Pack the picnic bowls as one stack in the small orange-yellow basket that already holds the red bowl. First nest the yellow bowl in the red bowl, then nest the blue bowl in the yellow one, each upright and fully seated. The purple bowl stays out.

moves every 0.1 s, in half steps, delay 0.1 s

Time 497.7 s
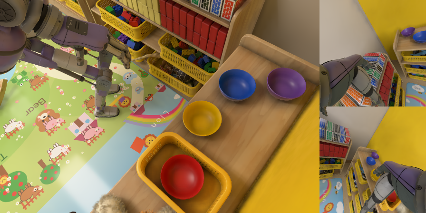C563 R457603335500600500600500508096t515488623i521606624m504606625r487607622e377602323 L493605446500600500400500492096t515512623i521394624m504394625r487393622e461562519

hold
R510506496500504497500t500506501i500494501m500494500r500494500
R524514494497512494500t500511501i500489501m500488500r500488500
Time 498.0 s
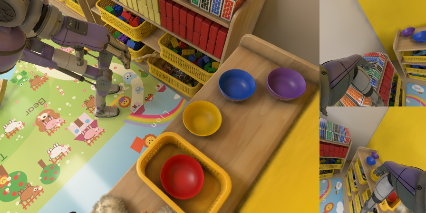C563 R458603335501600500600499507096t515489623i521604625m504605625r487605622e377602323 L493605446500600500400500492096t515512623i521394624m504394625r487393622e461562519

R540528491496520490500t500511501i500488501m500488500r500488500
R552540488495526486500t500512500i500488500m500488500r500488500
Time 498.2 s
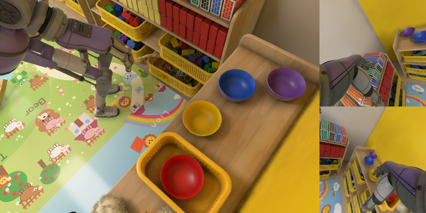C563 R462606334504600499600496500082t515498624i521595626m504596625r488596622e377602323 L493605446500600500400500492096t515512623i521394624m504394625r487393622e461562519

R559552484495530483500t500512500i500489500m500488500r500488500
R564558485494534481500t500512500i500489500m500488500r500488500
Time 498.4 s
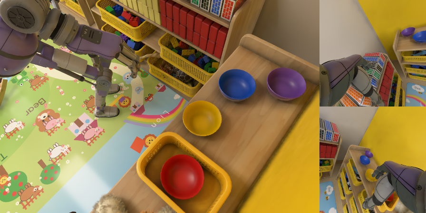C563 R468611332509600496599491490068t515505624i521587626m504589625r488588622e377603324 L493605446500600500400500492096t515512623i521394624m504394625r487393622e461562519

R564560485494536481500t500512500i500489500m500488500r500488500
R563560486494534481500t500511500i500489500m500489500r500489500
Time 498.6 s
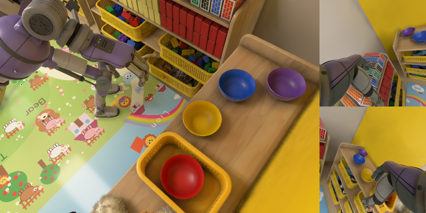C563 R475617331514599493596485477054t515512624i521581626m504581625r488581622e378603323 L493605446500600500400500492096t515512623i521394624m504394625r487393622e461562519

R563562486494534478500t500503500i500498500m500499500r500495500
R563562486494536478500t501514498i500492499m500496499r500496500
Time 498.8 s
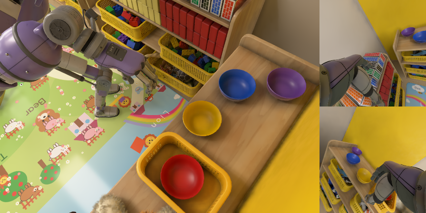C563 R482624329520597489591478466043t515517624i521575626m504576625r488575622e380604323 L493605446500600500400500492096t515512623i521394624m504394625r487393622e461562519

R563562486494536481500t500502500i500498500m500497500
R563562486494536481500t500505499i500495499m500497499
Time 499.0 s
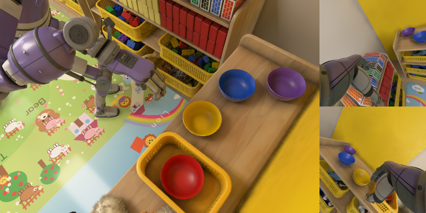C563 R488630327524596484585471456035t516524624i521572625m504575625r488574622e385603322 L493605446500600500400500492096t515512623i521394624m504394625r487393622e461562519

R559558487495532483500t501513497i500491498m500494499e566480486
R549550488495526486500t500498500i500501500m500499500e564474487
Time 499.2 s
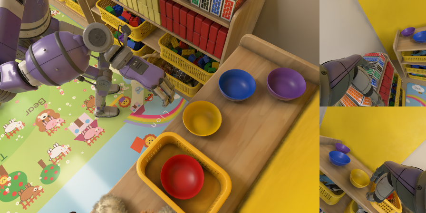C563 R494635326527594480579467448034t515523624i521571625m504573625r488573622e388603321 L493605446500600500400500492096t515512623i521394624m504394625r487393622e461562519

R534536490496516490500e549476491
R524526494497508494500t499491502m500502501
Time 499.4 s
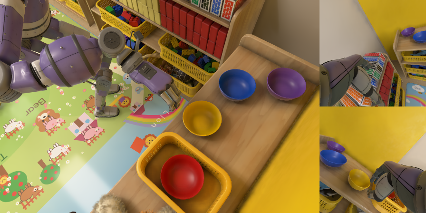C563 R499640325529592476572462442032t516524623i521571625m504572625r488573622e397599319 L493605446500600500400500492096t515512623i521394624m504394625r487393622e461562519

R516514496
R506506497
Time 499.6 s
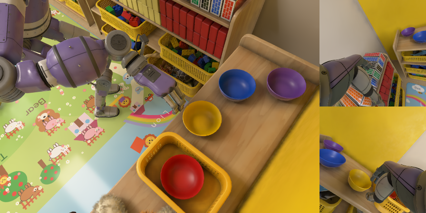C563 R501642324530592475571461441037t515521624i521573625m504573625r488573622e400598319 L493605446500600500400500492096t515512623i521394624m504394625r487393622e461562519

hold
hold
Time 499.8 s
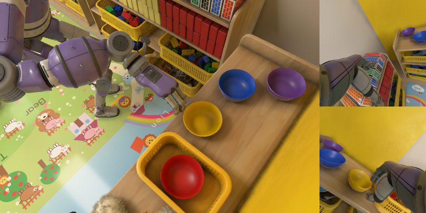C563 R501642324530592475571461441037t515521624i521573625m504573625r488573622e400598319 L493605446500600500400500492096t515512623i521394624m504394625r487393622e461562519

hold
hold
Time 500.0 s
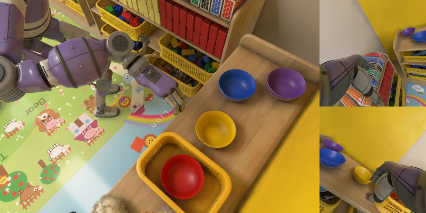C563 R501642324530592475571461441037t515521624i521573625m504573625r488573622e400598319 L493605446500600500400500492096t515512623i521394624m504394625r487393622e461562519

R517504509t500502500i500499500m500499500r500499500
R533512516t500506500i500496500m500495500r500495500
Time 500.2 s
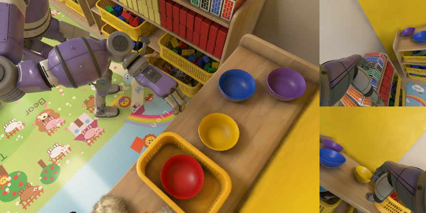C563 R502643325530592475571461442037t515521624i521573625m504573625r488573622e402597319 L493605446500600500400500492096t515512623i521394624m504394625r487393622e461562519

R548526514t500506500r500495500e540544517
R552544512t500505500i500496500m500495500r500495500e531592534
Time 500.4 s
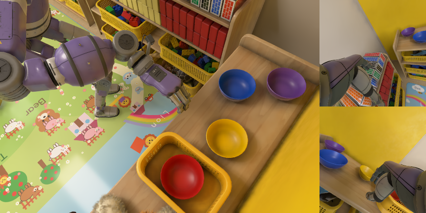C563 R507645326530592474571461441029t515525624i521570625m504569625r488569622e406599320 L493605446500600500400500492096t515512623i521394624m504394625r487393622e461562519

R542552510t500504500i500496500m500495500r500495500
R528550501t500504500i500496500m500495500r500495500
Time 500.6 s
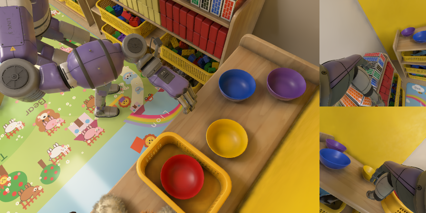C563 R511651327530592475571461441025t515528624i521568625m504566625r488567622e409609324 L493605446500600500400500492096t515512623i521394624m504394625r487393622e461562519

R514534495t500504500i500496500m500495500r500495500
R509522495t500504500i500495500m500495500r500495500
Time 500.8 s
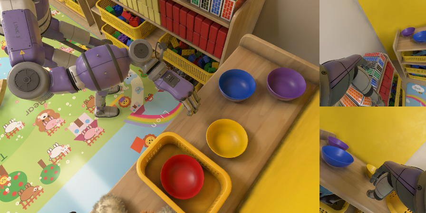C563 R513655327530592475571461441019t515530624i521565625m504563625r488563622e410612326 L493605446500600500400500492096t515512623i521394624m504394625r487393622e461562519

Rt500504500i500495500m500495500r500495500
Rt500504500i500495500m500495500r500495500
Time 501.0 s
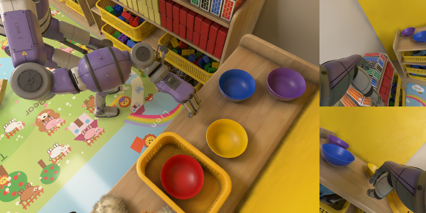C563 R514656327530592475571461442014t515532624i521562625m504560625r488560622e411613326 L493605446500600500400500492096t515512623i521394624m504394625r487393622e461562519

Rt500505500i500495500m500495500r500494500
Rt500505500i500495500m500495500r500494500
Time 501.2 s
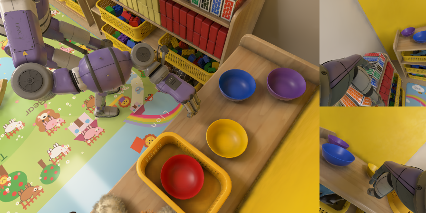C563 R514656327530592475571461442008t515535625i521559625m504557626r488557622e411613326 L493605446500600500400500492096t515512623i521394624m504394625r487393622e461562519

Rt500505500i500495500m500495500r500494500
Rt500505500i500495500m500495500
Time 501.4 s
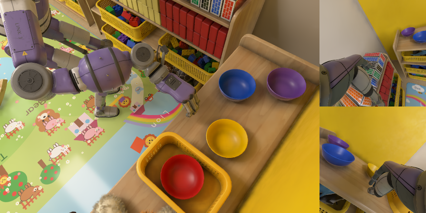C563 R514656327530592475571461442002t515538625i521556626m504554626r488553622e411613326 L493605446500600500400500492096t515512623i521394624m504394625r487393622e461562519

Rt500505500i500495500
Rt500504499i500497499m500498499
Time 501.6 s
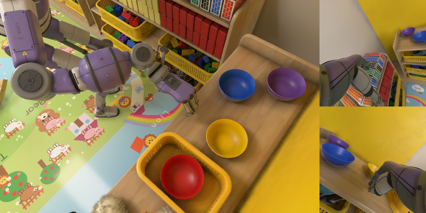C563 R514656327530592475571461442000t515541625i521553626m504551626r488551622e411613326 L493605446500600500400500492096t515512623i521394624m504394625r487393622e461562519

Rt500511496i499493497m500497498
Rt501517493i499490496m500495498
Rt501509497i500494498m500498499
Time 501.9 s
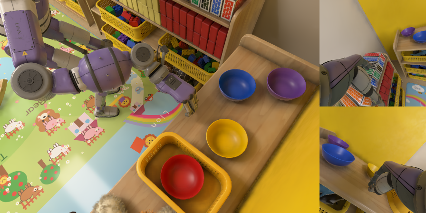C563 R514656327530592475571461442000t515544624i521552625m504549625r488551622e411613326 L493605446500600500400500492096t515512623i521394624m504394625r487393622e461562519

Rt501503499i500497499m500499500
Rt501502499
Rt500502499i500498499
hold
R500498500
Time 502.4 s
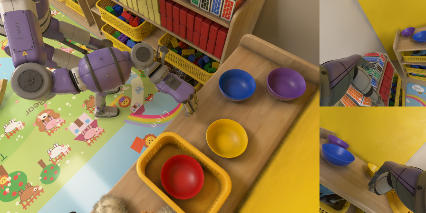C563 R514656327530592475571461442000t515542624i521552625m504549625r488551622e411613326 L493605446500600500400500492096t515512623i521394624m504394625r487393622e461562519

R499486499
R499468499
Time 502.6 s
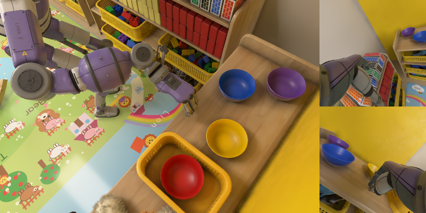C563 R514655327530592475571461441000t515542624i522553625m504549625r488551622e410613326 L493605446500600500400500492096t515512623i521394624m504394625r487393622e461562519

R497448494t500504499i499497499
R495434486
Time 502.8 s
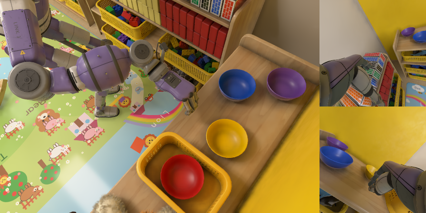C563 R513650326530592475571461442000t515542624i521553625m504549625r488551622e410610325 L493605446500600500400500492096t515512623i521394624m504394625r487393622e461562519

R489422470e489420467
R482420457e478400464
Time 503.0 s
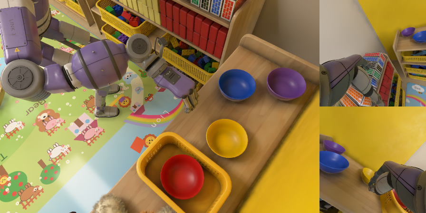C563 R513644324530592475571461442000t515542624i521553625m504549625r488551622e410607323 L493605446500600500400500492096t515512623i521394624m504394625r487393622e461562519

R480432448e468436477
R479452444e459494494
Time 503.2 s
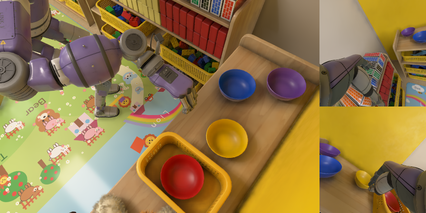C563 R510634318531592475571461442000t515542624i521553625m504549625r488551622e406594319 L493605446500600500400500492096t515512623i521394624m504394625r487393622e461562519

R475468431501500501500e452530503
R470476416e450538508
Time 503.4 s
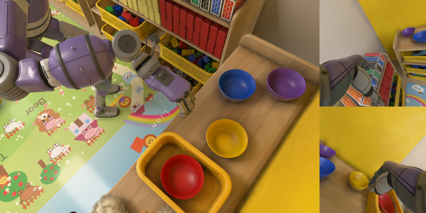C563 R508631313530592475571461442000t515542624i521553625m504549625r488551622e404595319 L493605446500600500400500492096t515512623i521394624m504394625r487393622e461562519

R465488405e453538511
R462504402e456530511
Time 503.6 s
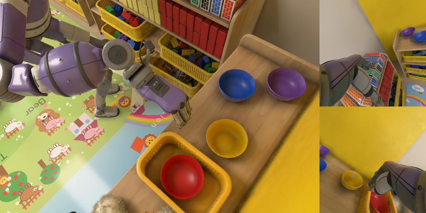C563 R504629302530592476572462442000t515542624i521553625m504549625r488551622e397601320 L493605446500600500400500492096t515512623i521394624m504394625r487393622e461562519

R463514406e463522510
R469522425499500499500e473512506
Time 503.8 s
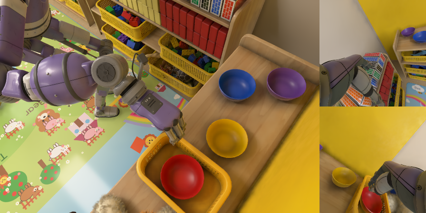C563 R500630292530592476572462442000t515542624i521553625m504549625r488551622e393603321 L493605446500600500400500492096t515512623i521394624m504394625r487393622e461562519

R479524444t501504499e483510505
R486524464
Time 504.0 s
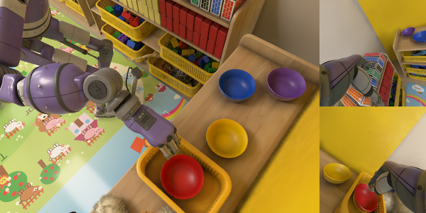C563 R498633286530592476572461442000t515542624i521553625m504549625r488551622e391604321 L493605446500600500400500492096t515512623i521394624m504394625r487393622e461562519

R492518480
hold
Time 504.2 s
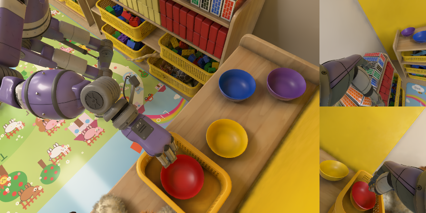C563 R497635284531592476571461442000t515543624i521553625m504549625r488551622e390605322 L493605446500600500400500492096t515512623i521394624m504394625r487393622e461562519

hold
R500500500
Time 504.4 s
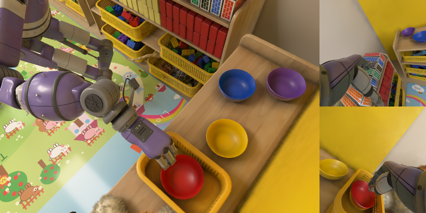C563 R497635283531592476571461442000t515543624i521553625m504549625r488551622e390605322 L493605446500600500400500492096t515512623i521394624m504394625r487393622e461562519

R500502500
R505502506t500502499i500498500m500501500r500501500
R519502521t500494500i500506501m500508501r499508501
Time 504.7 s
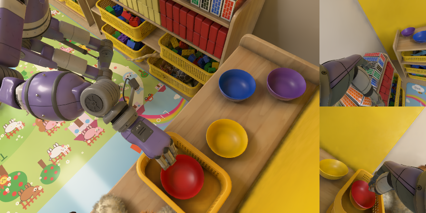C563 R497636283531592476571461442000t515543624i521553625m504549625r488551622e390605322 L493605446500600500400500492096t515512623i521394624m504394625r487393622e461562519

R532502538t500483500i500516501m500516501r500514500
R546506553t500479500i500517500m500518500r500517500
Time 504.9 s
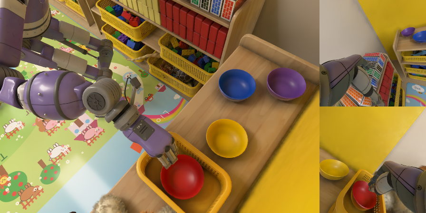C563 R499636286531592476571461442000t515540624i521556626m504554626r487556622e393605322 L493605446500600500400500492096t515512623i521394624m504394625r487393622e461562519

R554510565t500484500i500514499r501511499
R558514569500502500500m500509499r500510499e557474491
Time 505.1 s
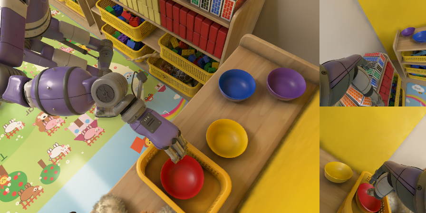C563 R504637292530592476571461442027t515526624i521568626m504566626r487567622e398604321 L493605446500600500400500492096t515512623i521394624m504394625r487393622e461562519

R555518566m500505500e558478496
R547520557e552498504
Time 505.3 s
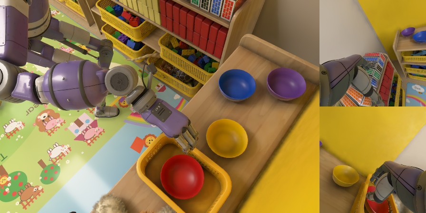C563 R510638299530592475571461441035t515521624i521572625m504571625r488572621e404601320 L493605446500600500400500492096t515512623i521394624m504394625r487393622e461562519

R536520543
R525520531
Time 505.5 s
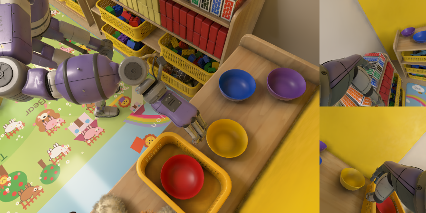C563 R515640304530592475571461441037t515521624i521573625m504573625r487574621e408603321 L493605446500600500400500492096t515512623i521394624m504394625r487393622e461562519

R516514521
R507508510
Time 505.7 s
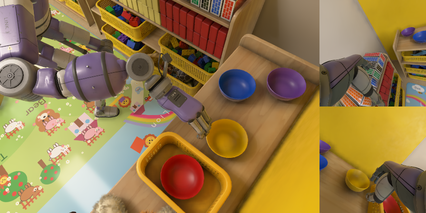C563 R517642307530592475571461441037t515521624i521573625m504573625r487574621e410605323 L493605446500600500400500492096t515512623i521394624m504394625r487393622e461562519

R503502503
hold
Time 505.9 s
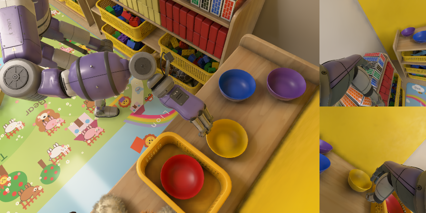C563 R518642308530592475571461441037t515521624i521573625m504573625r487574621e410606323 L493605446500600500400500492096t515512623i521394624m504394625r487393622e461562519

hold
R514506509t500505500i500496500m500495500r500496500
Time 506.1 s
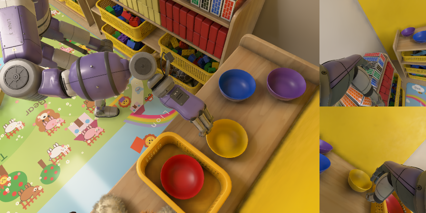C563 R518642308530592475571461441037t515521624i521573625m504573625r487574621e410606323 L493605446500600500400500492096t515512623i521394624m504394625r487393622e461562519

R530514518i500495500
R544530522t500505500i500495500m500495500r500496500
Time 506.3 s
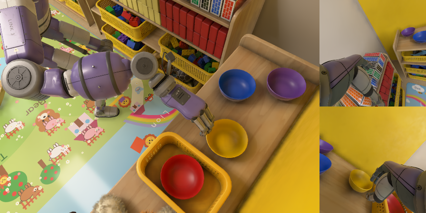C563 R521644310530592476571461441030t515524624i521570625m504569625r487571621e413609325 L493605446500600500400500492096t515512623i521394624m504394625r487393622e461562519

R549544518t500504500i500495500m500495500r500496500
R541550509t500503500i500495500m500495500r500496500
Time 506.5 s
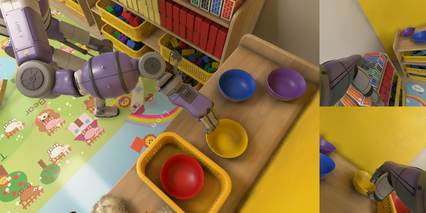C563 R524647311530592476571461441027t515526624i521568625m504567625r487570621e416611327 L493605446500600500400500492096t515512623i521394624m504394625r487393622e461562519

R527546500t500503500i500495500m500495500r500496500
R513534494t500504500i500495500m500495500r500496500
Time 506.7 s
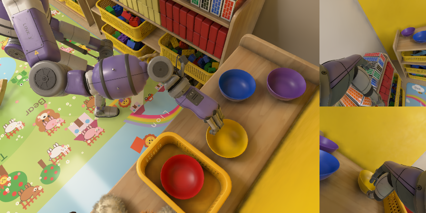C563 R529653312530592475571461441020t515528624i521563625m504563625r487566621e421617332 L493605446500600500400500492096t515512623i521394624m504394625r487393622e461562519

R507522496t500504500i500495500m500495500r500496500
Rt500504500i500495500m500495500r500496500
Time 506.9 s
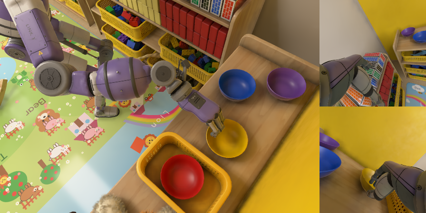C563 R530656311530592475571461441015t515531624i521560625m504560625r487564621e422618333 L493605446500600500400500492096t515512623i521394624m504394625r487393622e461562519

R500504500499500501500t500504500i500495500m500495500r500496500
Rt500504500i500495500m500494500r500496500
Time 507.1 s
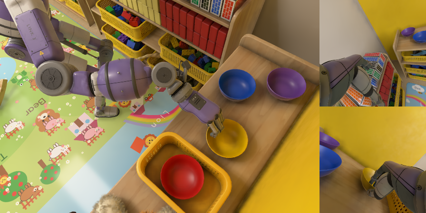C563 R530656311530592475571461441011t515532624i521558626m504558626r487562621e422619333 L493605446500600500400500492096t515512623i521394624m504394625r487393622e461562519

Rt500504500i500494500m500494500r500496500
Rt500504500i500494500m500495500r500496500
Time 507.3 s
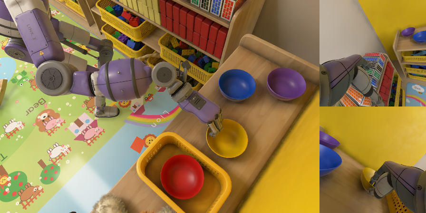C563 R530656311530592475571461442004t515535624i521554626m504553626r487559621e422619333 L493605446500600500400500492096t515512623i521394624m504394625r487393622e461562519

Rt500504500r500496500
Rt500503499m500499499r500494500
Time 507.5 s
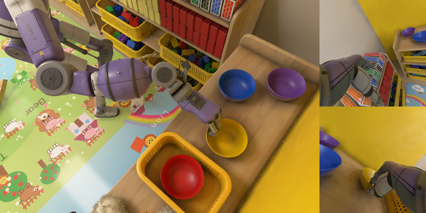C563 R530656311530592475571461442001t515536625i521553626m504551626r487557621e422619333 L493605446500600500400500492096t515512623i521394624m504394625r487393622e461562519

R500500500t501510496i499493497m501497498r500490500
R500498500t502518493i499489495m501496497r501498499
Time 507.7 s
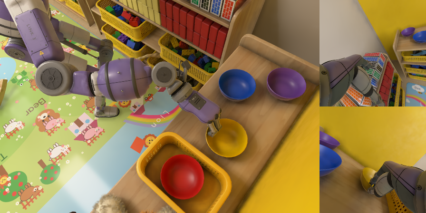C563 R530656311530592475571461441000t515536625i521552626m504550625r487554622e422619333 L493605446500600500400500492096t515512623i521394624m504394625r487393622e461562519

R500486500t502521492i499488495m501496498r501497499
R499468499m500496498r501497499
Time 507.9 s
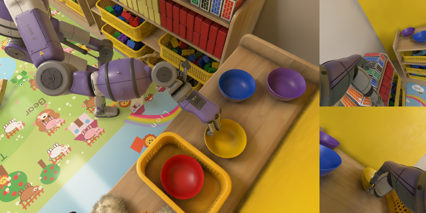C563 R530656311529592475571461442000t516537624i521552626m505548624r487553622e422619333 L493605446500600500400500492096t515512623i521394624m504394625r487393622e461562519

R496448496t501519493i498487495r500498499
R493434493i498486494r500497498e493462474
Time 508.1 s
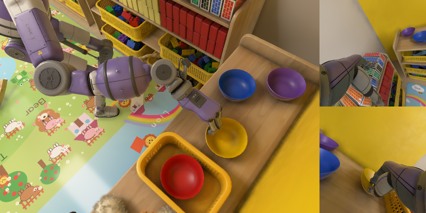C563 R529650311530592475571461441000t516538624i521552626m504548624r487553622e422616331 L493605446500600500400500492096t515512623i521394624m504394625r487393622e461562519

R484420485r500497498
R470414476
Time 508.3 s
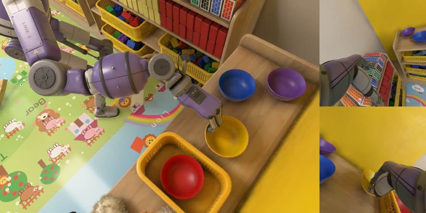C563 R528642309530592475571461441000t516538624i520552626m504548624r487552621e420611328 L493605446500600500400500492096t515512623i521394624m504394625r487393622e461562519

R452424462501500499500
R441442453
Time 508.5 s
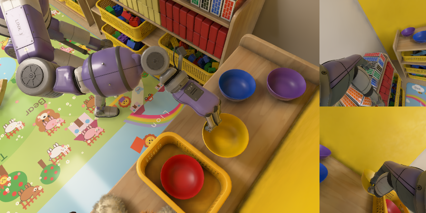C563 R523634306530592475571461441000t516538624i520552626m504548624r487552621e416604323 L493605446500600500400500492096t515512623i521394624m504394625r487393622e461562519

R440466455500498500500e436450472
R444486456e441498492
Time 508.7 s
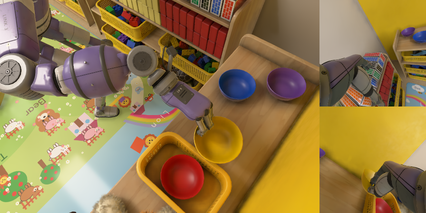C563 R518630302531592475571461441000t516538624i520552626m504548624r487552621e412600321 L493605446500600500400500492096t515512623i521394624m504394625r487393622e461562519

R437502449
R431514442
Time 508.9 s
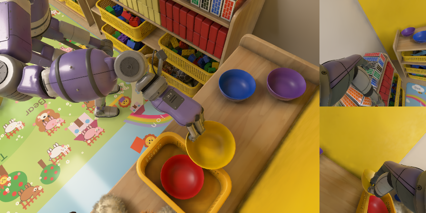C563 R511630296531592476572461442000t516538624i520552626m504548624r487552621e403600320 L493605446500600500400500492096t515512623i521394624m504394625r487393622e461562519

R428520441t500518493
R440522452
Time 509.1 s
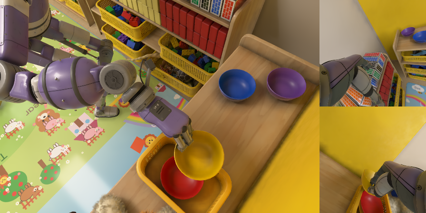C563 R503632290531592476572461442000t516538624i520552626m504548624r487552621e396605322 L493605446500600500400500492096t515512623i521394624m504394625r487393622e461562519

R454522464
R469518474
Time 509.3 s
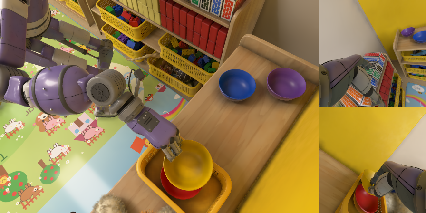C563 R498634286531592476571461442000t516538624i520552626m504548624r487552621e392608323 L493605446500600500400500492096t515512623i521394624m504394625r487393622e461562519

R480512483
hold
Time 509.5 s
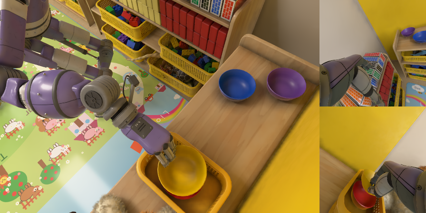C563 R496635284531592475571461442000t516538624i520552626m504548624r487552621e390609324 L493605446500600500400500492096t515512623i521394624m504394625r487393622e461562519

R499502499
hold
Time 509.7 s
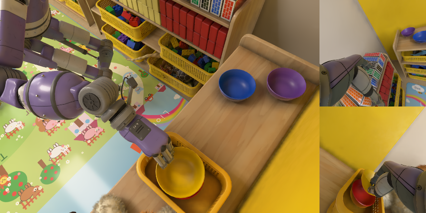C563 R496636284530592475571461442000t516538624i520552626m504548624r487552621e390609324 L493605446500600500400500492096t515512623i521394624m504394625r487393622e461562519

hold
hold
R503514500496500498500t499518493m500497499
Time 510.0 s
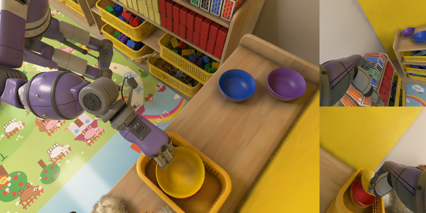C563 R496636284530592475571461442000t516538624i520552626m504548624r487552621e390609324 L493605446500600500400500492096t515512623i521394624m504394625r487393622e461562519

R504528502492500497500
R504546502489500497500
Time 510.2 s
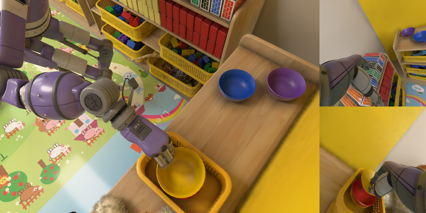C563 R496638284531591473571459443000t515538624i520552626m504548624r487552621e390611325 L493605446500600500400500492096t515512623i521394624m504394625r487393622e461562519

R504552502487500495500
R503548503
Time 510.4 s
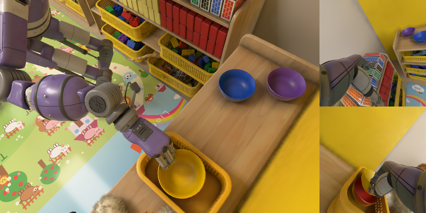C563 R497644284532589469570455445000t515538624i520552626m504548624r487552622e390615327 L493605446500600500400500492096t515512623i521394624m504394625r487393622e461562519

R503540503496500498500e501522513
R501526501e501510504
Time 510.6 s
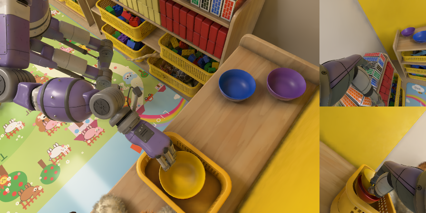C563 R497648284533589467570454446000t515538624i520552626m504548624r487552622e390618328 L493605446500600500400500492096t515512623i521394624m504394625r487393622e461562519

R500516500e500506503
Re500504503
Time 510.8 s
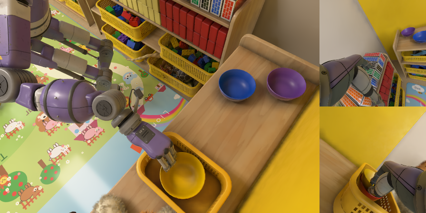C563 R497650284533589467570454446000t515538624i520552626m504548624r487552622e390618328 L493605446500600500400500492096t515512623i521394624m504394625r487393622e461562519

R500502500
hold
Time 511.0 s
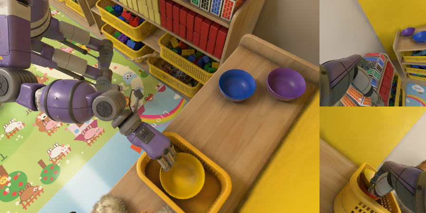C563 R497650284533589467570454446000t515538624i520552626m504548624r487552622e390619329 L493605446500600500400500492096t515512623i521394624m504394625r487393622e461562519

hold
Rt498517493m501496498r501497499
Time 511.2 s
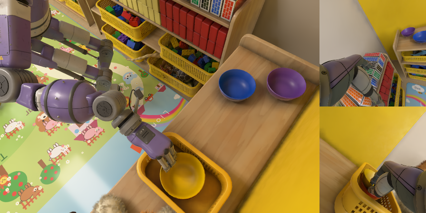C563 R497650284533589467570454446000t515538624i520552626m504548624r487552622e390619329 L493605446500600500400500492096t515512623i521394624m504394625r487393622e461562519

Rt499512495i500490496m501497498r501498499
R500502500t500504499i500497499m500499500r500499500
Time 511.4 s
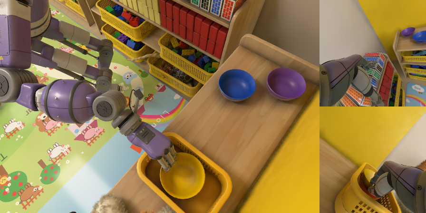C563 R497650284533589467570454446000t515538624i521552626m504548624r487553622e390619329 L493605446500600500400500492096t515512623i521394624m504394625r487393622e461562519

Rt501500500i500501500m500501500r500501500
R500502500t500499500i499502500m499502500
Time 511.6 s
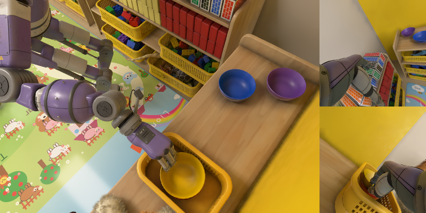C563 R497650284533589467570454446000t516537624i521553626m504549625r487553622e390619329 L493605446500600500400500492096t515512623i521394624m504394625r487393622e461562519

Rt500499500i499502500m500502500r500502500
R500500500t499497500i500502500m500503500r500503500
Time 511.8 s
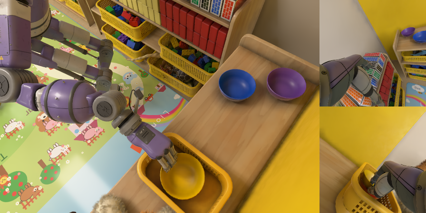C563 R497651284533589467570454446002t516536624i520555626m504550625r487554622e390619329 L493605446500600500400500492096t515512623i521394624m504394625r487393622e461562519

R500496500t499493500i500510500m500508500r500508500
R500490500t499487500i500512499m500512500r500507499
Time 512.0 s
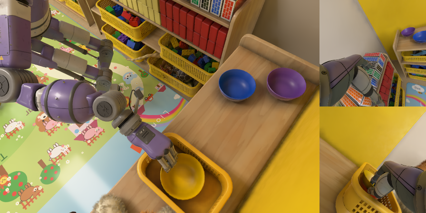C563 R497650284533589467570454446007t515533624i520558626m504553624r487557622e390619329 L493605446500600500400500492096t515512623i521394624m504394625r487393622e461562519

R500482500t500485500i500514499m500516500r500511499
R499470501t500488500i501511499m500514500r500513500
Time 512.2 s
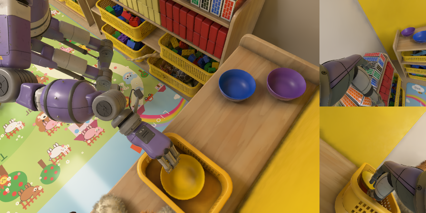C563 R497649284533589467570454446025t515525624i520567625m504563624r487563621e390618328 L493605446500600500400500492096t515512623i521394624m504394625r487393622e461562519

R494456503503500500500t500491500i501506500m500510501
R486436505508498503500t500497500
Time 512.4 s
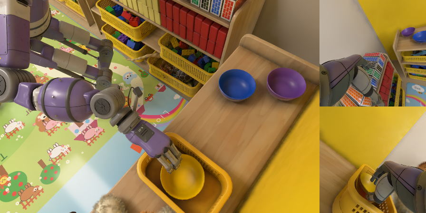C563 R496644284533589468570454445038t515518624i521573625m504571625r487572621e389616327 L493605446500600500400500492096t515512623i521394624m504394625r487393622e461562519

R478426509513496505500t500502500
R475434512511496503500m500501500
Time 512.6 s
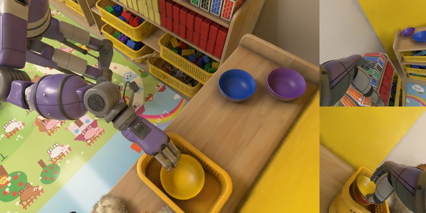C563 R494637285532591472572458444040t515518624i521573625m504572625r487573622e387612325 L493605446500600500400500492096t515512623i521394624m504394625r487393622e461562519

R480456510508498503500
R488480505e490486495
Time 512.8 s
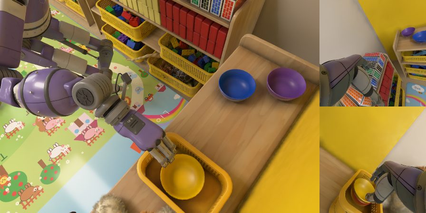C563 R492633286532591474572459444038t515520624i521573625m504573625r487573622e386610325 L493605446500600500400500492096t515512623i521394624m504394625r487393622e461562519

R496492501
hold
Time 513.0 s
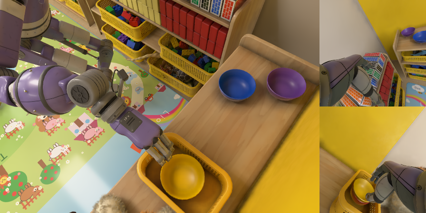C563 R491631287531592476573461444038t515520624i521573625m504573625r487573622e385609324 L493605446500600500400500492096t515512623i521394624m504394625r487393622e461562519

hold
R512502519
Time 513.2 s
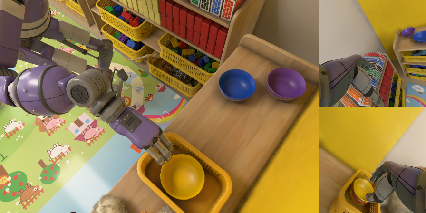C563 R491631287531592476573461444038t515520624i521573625m504573625r487573622e385609324 L493605446500600500400500492096t515512623i521394624m504394625r487393622e461562519

R525502539
R538504560
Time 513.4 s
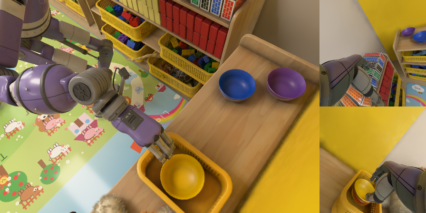C563 R493631290531592476573461444038t515520624i521573625m504573625r487573622e385609324 L493605446500600500400500492096t515512623i521394624m504394625r487393622e461562519

R543506571
R550508582501502499500
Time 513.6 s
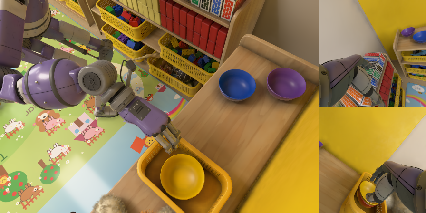C563 R497632296531592476573461444038t515520624i521573625m504573625r487573622e388609324 L493605446500600500400500492096t515512623i521394624m504394625r487393622e461562519

R553510587e556476487
R554512589e563466486
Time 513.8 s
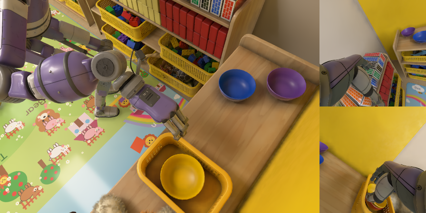C563 R504633307531592476572460443038t515520624i521573625m504573625r487573622e396606322 L493605446500600500400500492096t515512623i521394624m504394625r487393622e461562519

R551514586501500501500e571472492
R551516583e573498506
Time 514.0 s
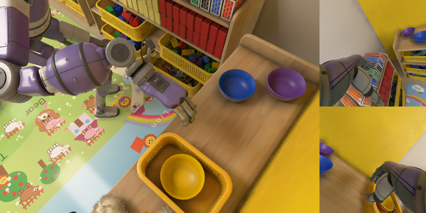C563 R509634316531592475572461442038t515520624i521573625m504573625r487573622e403603321 L493605446500600500400500492096t515512623i521394624m504394625r487393622e461562519

R551518583
R553518587501500499500
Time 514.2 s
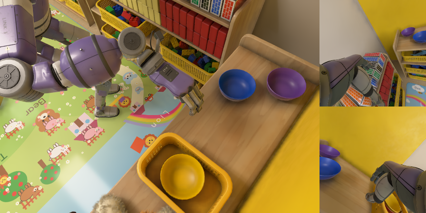C563 R513635322530592475572461442038t515520624i521573625m504573625r487573622e407604321 L493605446500600500400500492096t515512623i521394624m504394625r487393622e461562519

R554520592
R555520590500500500500
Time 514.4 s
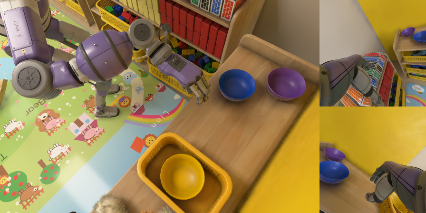C563 R520638334531592476571461442038t515520624i521573625m504573625r487573622e419614329 L493605446500600500400500492096t515512623i521394624m504394625r487393622e461562519

R553520585
R546518574500500500500
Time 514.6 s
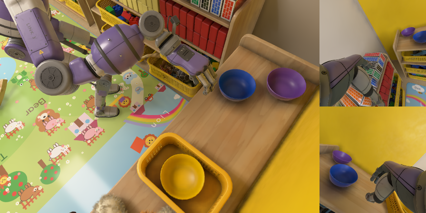C563 R526640343530592475571461442038t515520624i521573625m504573625r487573622e426620336 L493605446500600500400500492096t515512623i521394624m504394625r487393622e461562519

R535514560
R525512542
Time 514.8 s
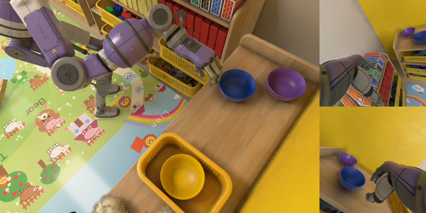C563 R529641348530592475571461442038t515520624i521573625m504573625r487573622e429622339 L493605446500600500400500492096t515512623i521394624m504394625r487393622e461562519

R517510531
R509504516
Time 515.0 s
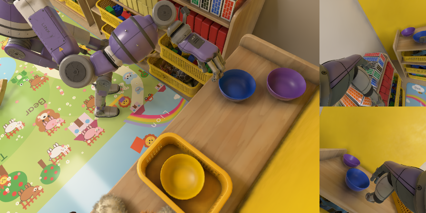C563 R531642353530592475571461442038t515520624i521573625m504573625r487573622e434625344 L493605446500600500400500492096t515512623i521394624m504394625r487393622e461562519

hold
hold
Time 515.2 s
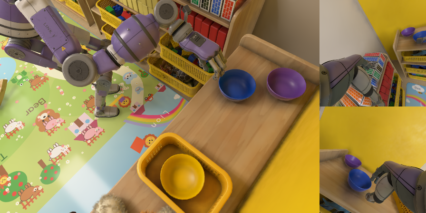C563 R532642354530592475571461442038t515520624i521573625m504573625r487573622e434625345 L493605446500600500400500492096t515512623i521394624m504394625r487393622e461562519

hold
R517506509t500504500i500495500m500495500r500495500
R533514519e527502524
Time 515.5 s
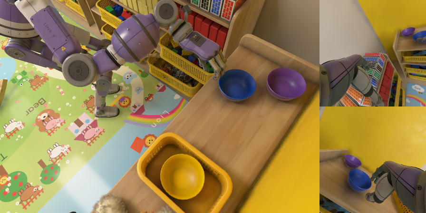C563 R532642354530592475571461442038t515520624i521573625m504573625r487573622e435625346 L493605446500600500400500492096t515512623i521394624m504394625r487393622e461562519

R548530523t500504500i500495500m500495500r500495500e535506536
R553544519t500504500i500495500m500495500r500495500e535508541
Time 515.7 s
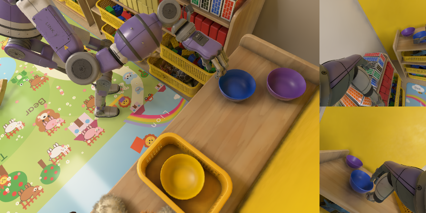C563 R536644356530592475571461442030t515523624i521569625m504569625r487569622e439626349 L493605446500600500400500492096t515512623i521394624m504394625r487393622e461562519

R543552509i500495500m500495500r500495500
R530550500t500504500i500495500m500495500r500495500
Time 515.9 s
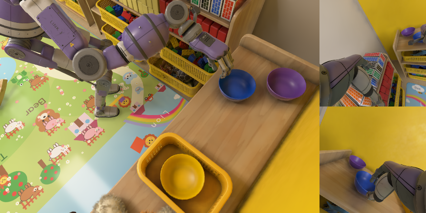C563 R542649358530592475571461442025t515525624i521566625m504566625r487566622e442626353 L493605446500600500400500492096t515512623i521394624m504394625r487393622e461562519

R516536494t500504500i500495500m500495500r500495500
R509522495t500504500i500495500m500495500r500495500
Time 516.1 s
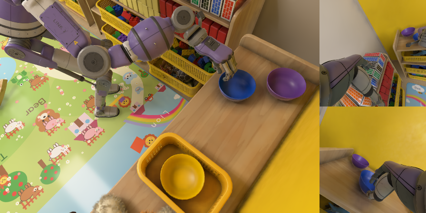C563 R544653358530592475571461442022t515527624i521563625m504564625r487564622e442627354 L493605446500600500400500492096t515512623i521394624m504394625r487393622e461562519

R503512497t500504500i500495500m500495500r500495500
Rt500504500i500494500m500495500r500495500
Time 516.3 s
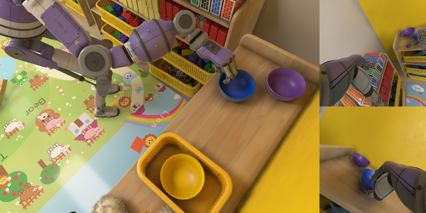C563 R545656357530592475571461442015t515530624i521559626m504560625r487560622e442628355 L493605446500600500400500492096t515512623i521394624m504394625r487393622e461562519

Rt500504500i500494500m500495500r500495500
Rt500504500i500494500m500495500r500495500
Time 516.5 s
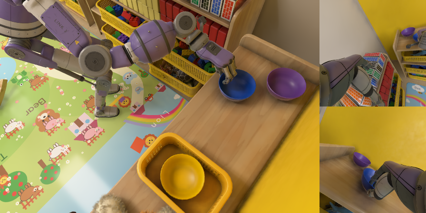C563 R545656357530592475571461442011t515532624i521557626m504557625r487557622e442628355 L493605446500600500400500492096t515512623i521394624m504394625r487393622e461562519

Rt499504500i500495500m500495500r500495500
Rt499505500
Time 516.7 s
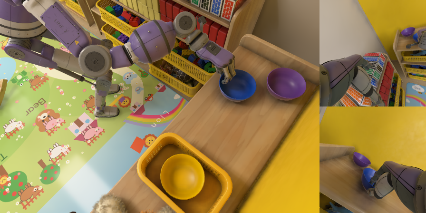C563 R545656357530592475571461442005t516534624i521554626m504554626r487554622e442628355 L493605446500600500400500492096t515512623i521394624m504394625r487393622e461562519

Rt500504499i500496498m500499499r501496499
Rt501512496i499492497m500498498r501497499
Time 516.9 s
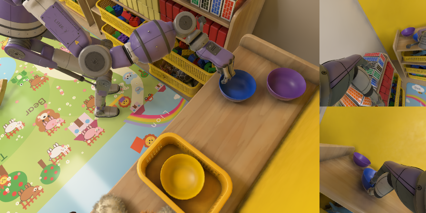C563 R545656357530592475571461442002t515535625i521552626m504551626r487552622e442628355 L493605446500600500400500492096t515512623i521394624m504394625r487393622e461562519

R500498497t502519493i499488495m501497498r501497499
R492490488t502520492i499488495m501496498
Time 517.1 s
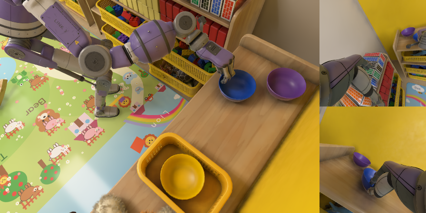C563 R545656357530592475571461442000t516536624i521552626m504550624r487552622e442628355 L493605446500600500400500492096t515512623i521394624m504394625r487393622e461562519

R483480475t501520492i498486494m500496498r500496498
R472470458m500497499
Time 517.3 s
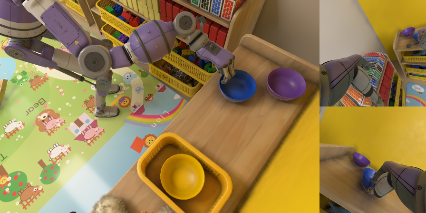C563 R544655355530592475571461442000t516537624i522552626m505548623r488552622e441627353 L493605446500600500400500492096t515512623i521394624m504394625r487393622e461562519

R464460446500502500500t501519493r501495498
R455452433i501485494r501497499
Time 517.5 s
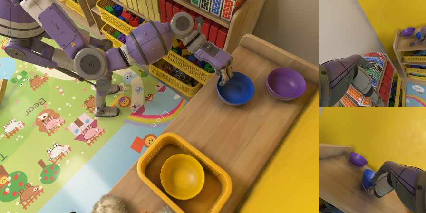C563 R542653352530592475571461442000t516537624i519552626m504548623r487551622e439626350 L493605446500600500400500492096t515512623i521394624m504394625r487393622e461562519

R448448423e450460427
R443448414
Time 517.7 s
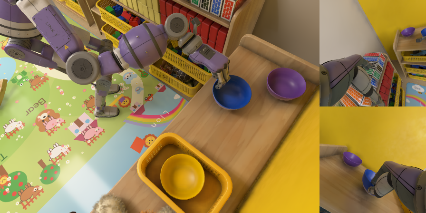C563 R536647343530592475571461441000t516537624i520552626m504548624r488551622e432622340 L493605446500600500400500492096t515512623i521394624m504394625r487393622e461562519

R440452414
R440456414
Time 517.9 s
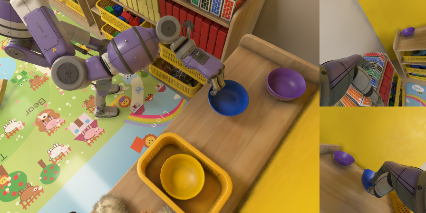C563 R530641334530592475571461441000t516537624i521552626m505548624r487551622e425616333 L493605446500600500400500492096t515512623i521394624m504394625r487393622e461562519

R440458411
R444466418e432416443
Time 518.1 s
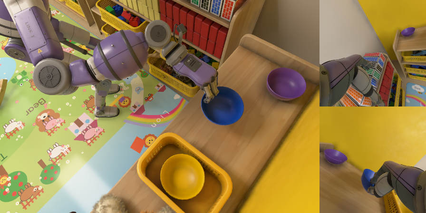C563 R524637325530592475571461441000t516537624i521552626m505548624r487552622e418609326 L493605446500600500400500492096t515512623i521394624m504394625r487393622e461562519

R448474425e440416455
R451478428e439448472
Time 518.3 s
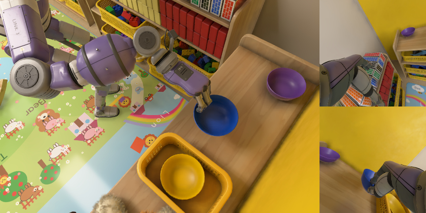C563 R518634317530592475571461441000t516537624i521552626m505548624r487552622e411600321 L493605446500600500400500492096t515512623i521394624m504394625r487393622e461562519

R452484430e441490489
R447490421
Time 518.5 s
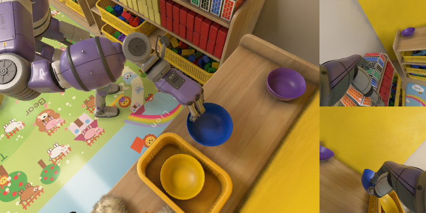C563 R514632311531592476571461441000t516537624i521552626m505548624r487552622e408598320 L493605446500600500400500492096t515512623i521394624m504394625r487393622e461562519

R442498412t499519493i498486494r501496498
R440504411
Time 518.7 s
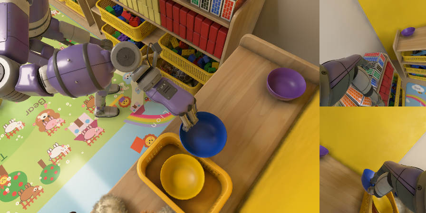C563 R507631301530592476571461441000t516537624i521552626m505548624r487552622e398602320 L493605446500600500400500492096t515512623i521394624m504394625r487393622e461562519

R447514421
R458520439
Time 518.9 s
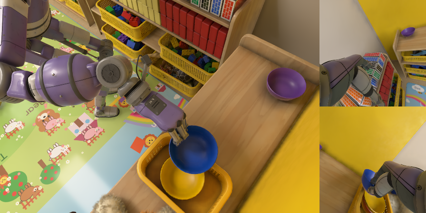C563 R501631292530592476571461441000t516537624i519552626m505548624r488551622e393606322 L493605446500600500400500492096t515512623i521394624m504394625r487393622e461562519

R472520458
R483516475
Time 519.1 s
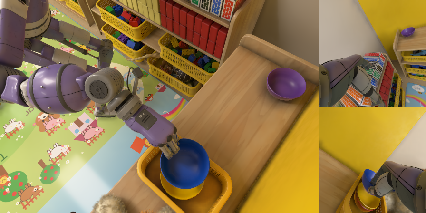C563 R497634286530592476571461441000t516537624i519552626m505548624r488551622e390607323 L493605446500600500400500492096t515512623i521394624m504394625r487393622e461562519

R491508487
hold
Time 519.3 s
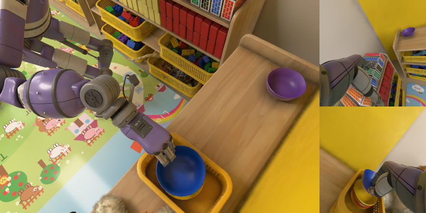C563 R496635284530592475571461441000t516537624i519552626m505548624r488551622e390608323 L493605446500600500400500492096t515512623i521394624m504394625r487393622e461562519

R500500500
hold
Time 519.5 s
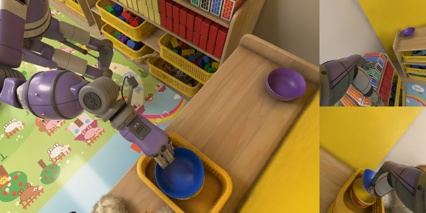C563 R496635284530592475571461441000t516537624i519552626m505548624r488551622e390608323 L493605446500600500400500492096t515512623i521394624m504394625r487393622e461562519

hold
R500504500497500500500
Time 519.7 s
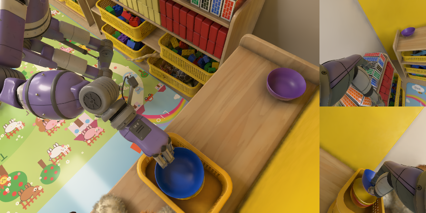C563 R496635284530592475571461441000t516537624i519552626m505548624r488551622e390608323 L493605446500600500400500492096t515512623i521394624m504394625r487393622e461562519

R504520502492500497500
R510540505483500494500e498526513
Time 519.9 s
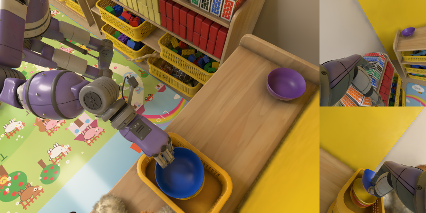C563 R496636284530592474571460442000t516537624i519552626m505548624r488551622e390609324 L493605446500600500400500492096t515512623i521394624m504394625r487393622e461562519

R508550506482500495500
R505550506485500495500
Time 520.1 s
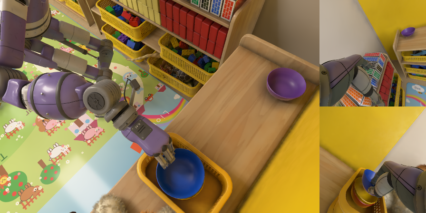C563 R497641284532589468570455444000t516537624i519552626m505548624r488551622e390612325 L493605446500600500400500492096t515512623i521394624m504394625r487393622e461562519

R503540503492500497500
R501526501
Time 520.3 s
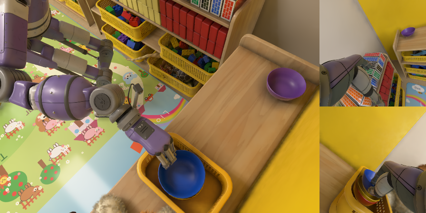C563 R497646285533587464569451446000t516537624i519552626m505548624r488551622e390616327 L493605446500600500400500492096t515512623i521394624m504394625r487393622e461562519

hold
hold
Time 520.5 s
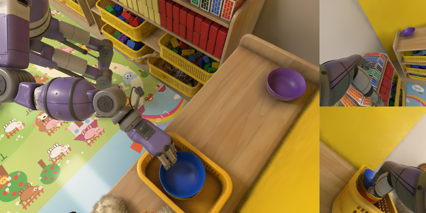C563 R498647285534587463569451447000t515537624i519552626m505548624r488551622e390617328 L493605446500600500400500492096t515512623i521394624m504394625r487393622e461562519

hold
R500504500t500514495i501488495m500498499r500498499
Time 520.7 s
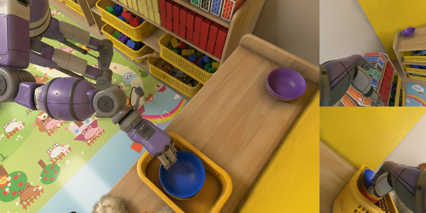C563 R498648285534587464569451447000t515537624i519552626m505548624r488551622e390617328 L493605446500600500400500492096t515512623i521394624m504394625r487393622e461562519

Rt500505499i501496499m500499500r500499500
Rt500499500i500501500m500501500r500501500
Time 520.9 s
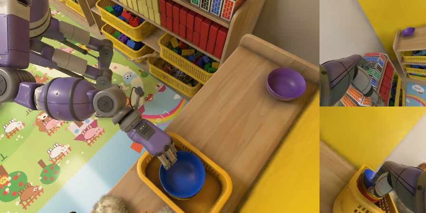C563 R498648285534587464569451447000t515537624i519552626m504548624r488551622e390617328 L493605446500600500400500492096t515512623i521394624m504394625r487393622e461562519

Rt500499500m500501500r500501500
Rt500498500i499502500m500502500r500502500
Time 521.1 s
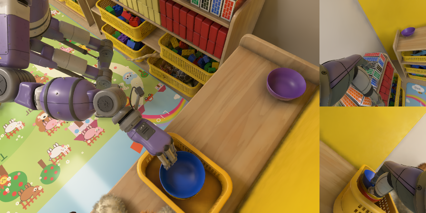C563 R497648285534587464569451447000t515536624i519553626m504549624r488552622e390617328 L493605446500600500400500492096t515512623i521394624m504394625r487393622e461562519

R500502497t500498500i499506501m500503500r500502500
R500496497t500495499i499509500m500508500r500507500
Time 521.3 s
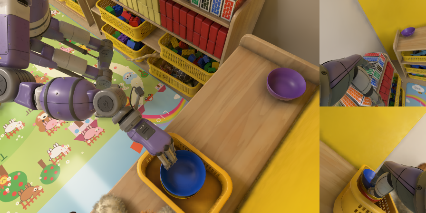C563 R497648285534587464569451447001t515535624i519552626m504550624r488553622e390617328 L493605446500600500400500492096t515512623i521394624m504394625r487393622e461562519

R501488499t500488500i500515498m500515501r500514500
R500474500t500484500i502520497m500513501r500518500
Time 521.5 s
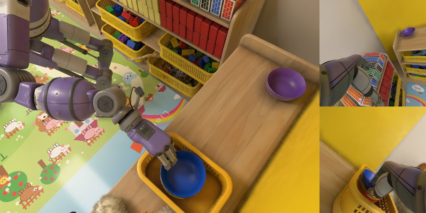C563 R497647285533587464569451447006t515533624i518556627m504552624r488555622e390617328 L493605446500600500400500492096t515512623i521394624m504394625r487393622e461562519

R496460501t500483500i502517499m500515501r500518499
R490444501503500500500t500490500i502512501m500515501
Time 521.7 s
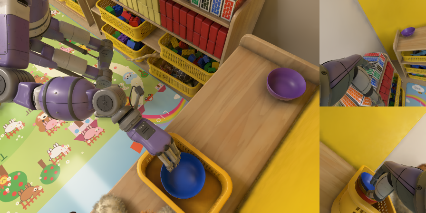C563 R497644285534587464569451447031t515521624i519570624m504564625r488570622e389615326 L493605446500600500400500492096t515512623i521394624m504394625r487393622e461562519

R482434501507498502500t500497500i501505501
R469424501510498505500r500502500
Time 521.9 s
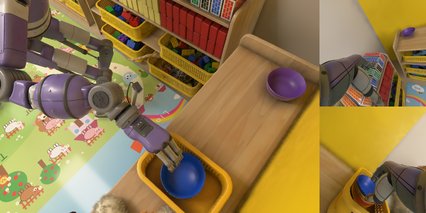C563 R496638285534587465569452446046t515515624i520577625m504574625r488577621e388612325 L493605446500600500400500492096t515512623i521394624m504394625r487393622e461562519

R455418501511496503500
R449428500511496503500
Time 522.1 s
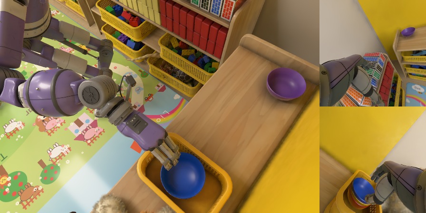C563 R492630285532589468570455445047t515516624i520578625m504577626r488578621e384608324 L493605446500600500400500492096t515512623i521394624m504394625r487393622e461562519

R449442500510498505500
R457456501507498505500
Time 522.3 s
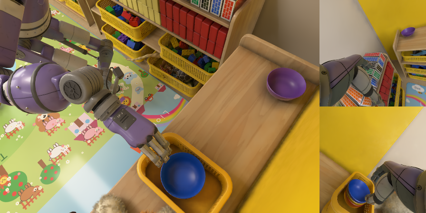C563 R487623285532591473572458444047t515516624i520578625m504578626r488578621e381607324 L493605446500600500400500492096t515512623i521394624m504394625r487393622e461562519

R467470500506498503500e480492502
R482484501e487494501
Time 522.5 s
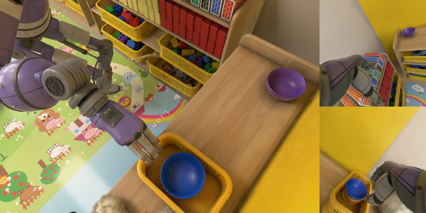C563 R483619285531591474572460444047t515516624i520578625m504578626r488578621e380607325 L493605446500600500400500492096t515512623i521394624m504394625r487393622e461562519

Re494496500
hold
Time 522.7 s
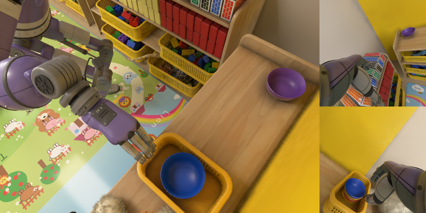C563 R481617286531592476573461444047t515516624i520578625m504578626r488578621e378606325 L493605446500600500400500492096t515512623i521394624m504394625r487393622e461562519

hold
hold
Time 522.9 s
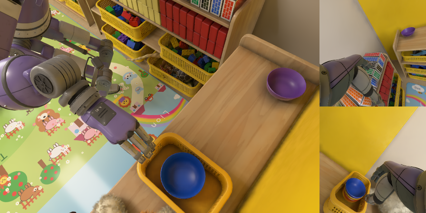C563 R481617286531592476573461444047t515516624i520578625m504578626r488578621e378606325 L493605446500600500400500492096t515512623i521394624m504394625r487393622e461562519

R499500499
hold
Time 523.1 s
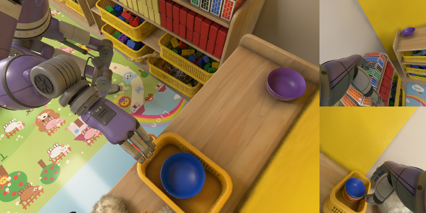C563 R481617286531592476573461444047t515516624i520578625m504578626r488578621e378606325 L493605446500600500400500492096t515512623i521394624m504394625r487393622e461562519

hold
hold
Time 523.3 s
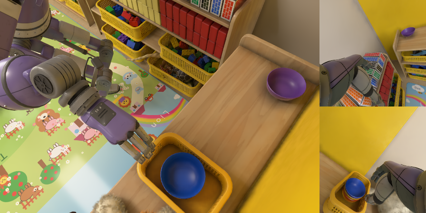C563 R481617285531592476573461444047t515516624i520578625m504578626r488578621e378606325 L493605446500600500400500492096t515512623i521394624m504394625r487393622e461562519

hold
hold
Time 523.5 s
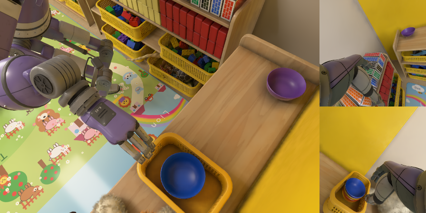C563 R481617285531592476573461444047t515516624i520578625m504578626r488578621e378606325 L493605446500600500400500492096t515512623i521394624m504394625r487393622e461562519

done
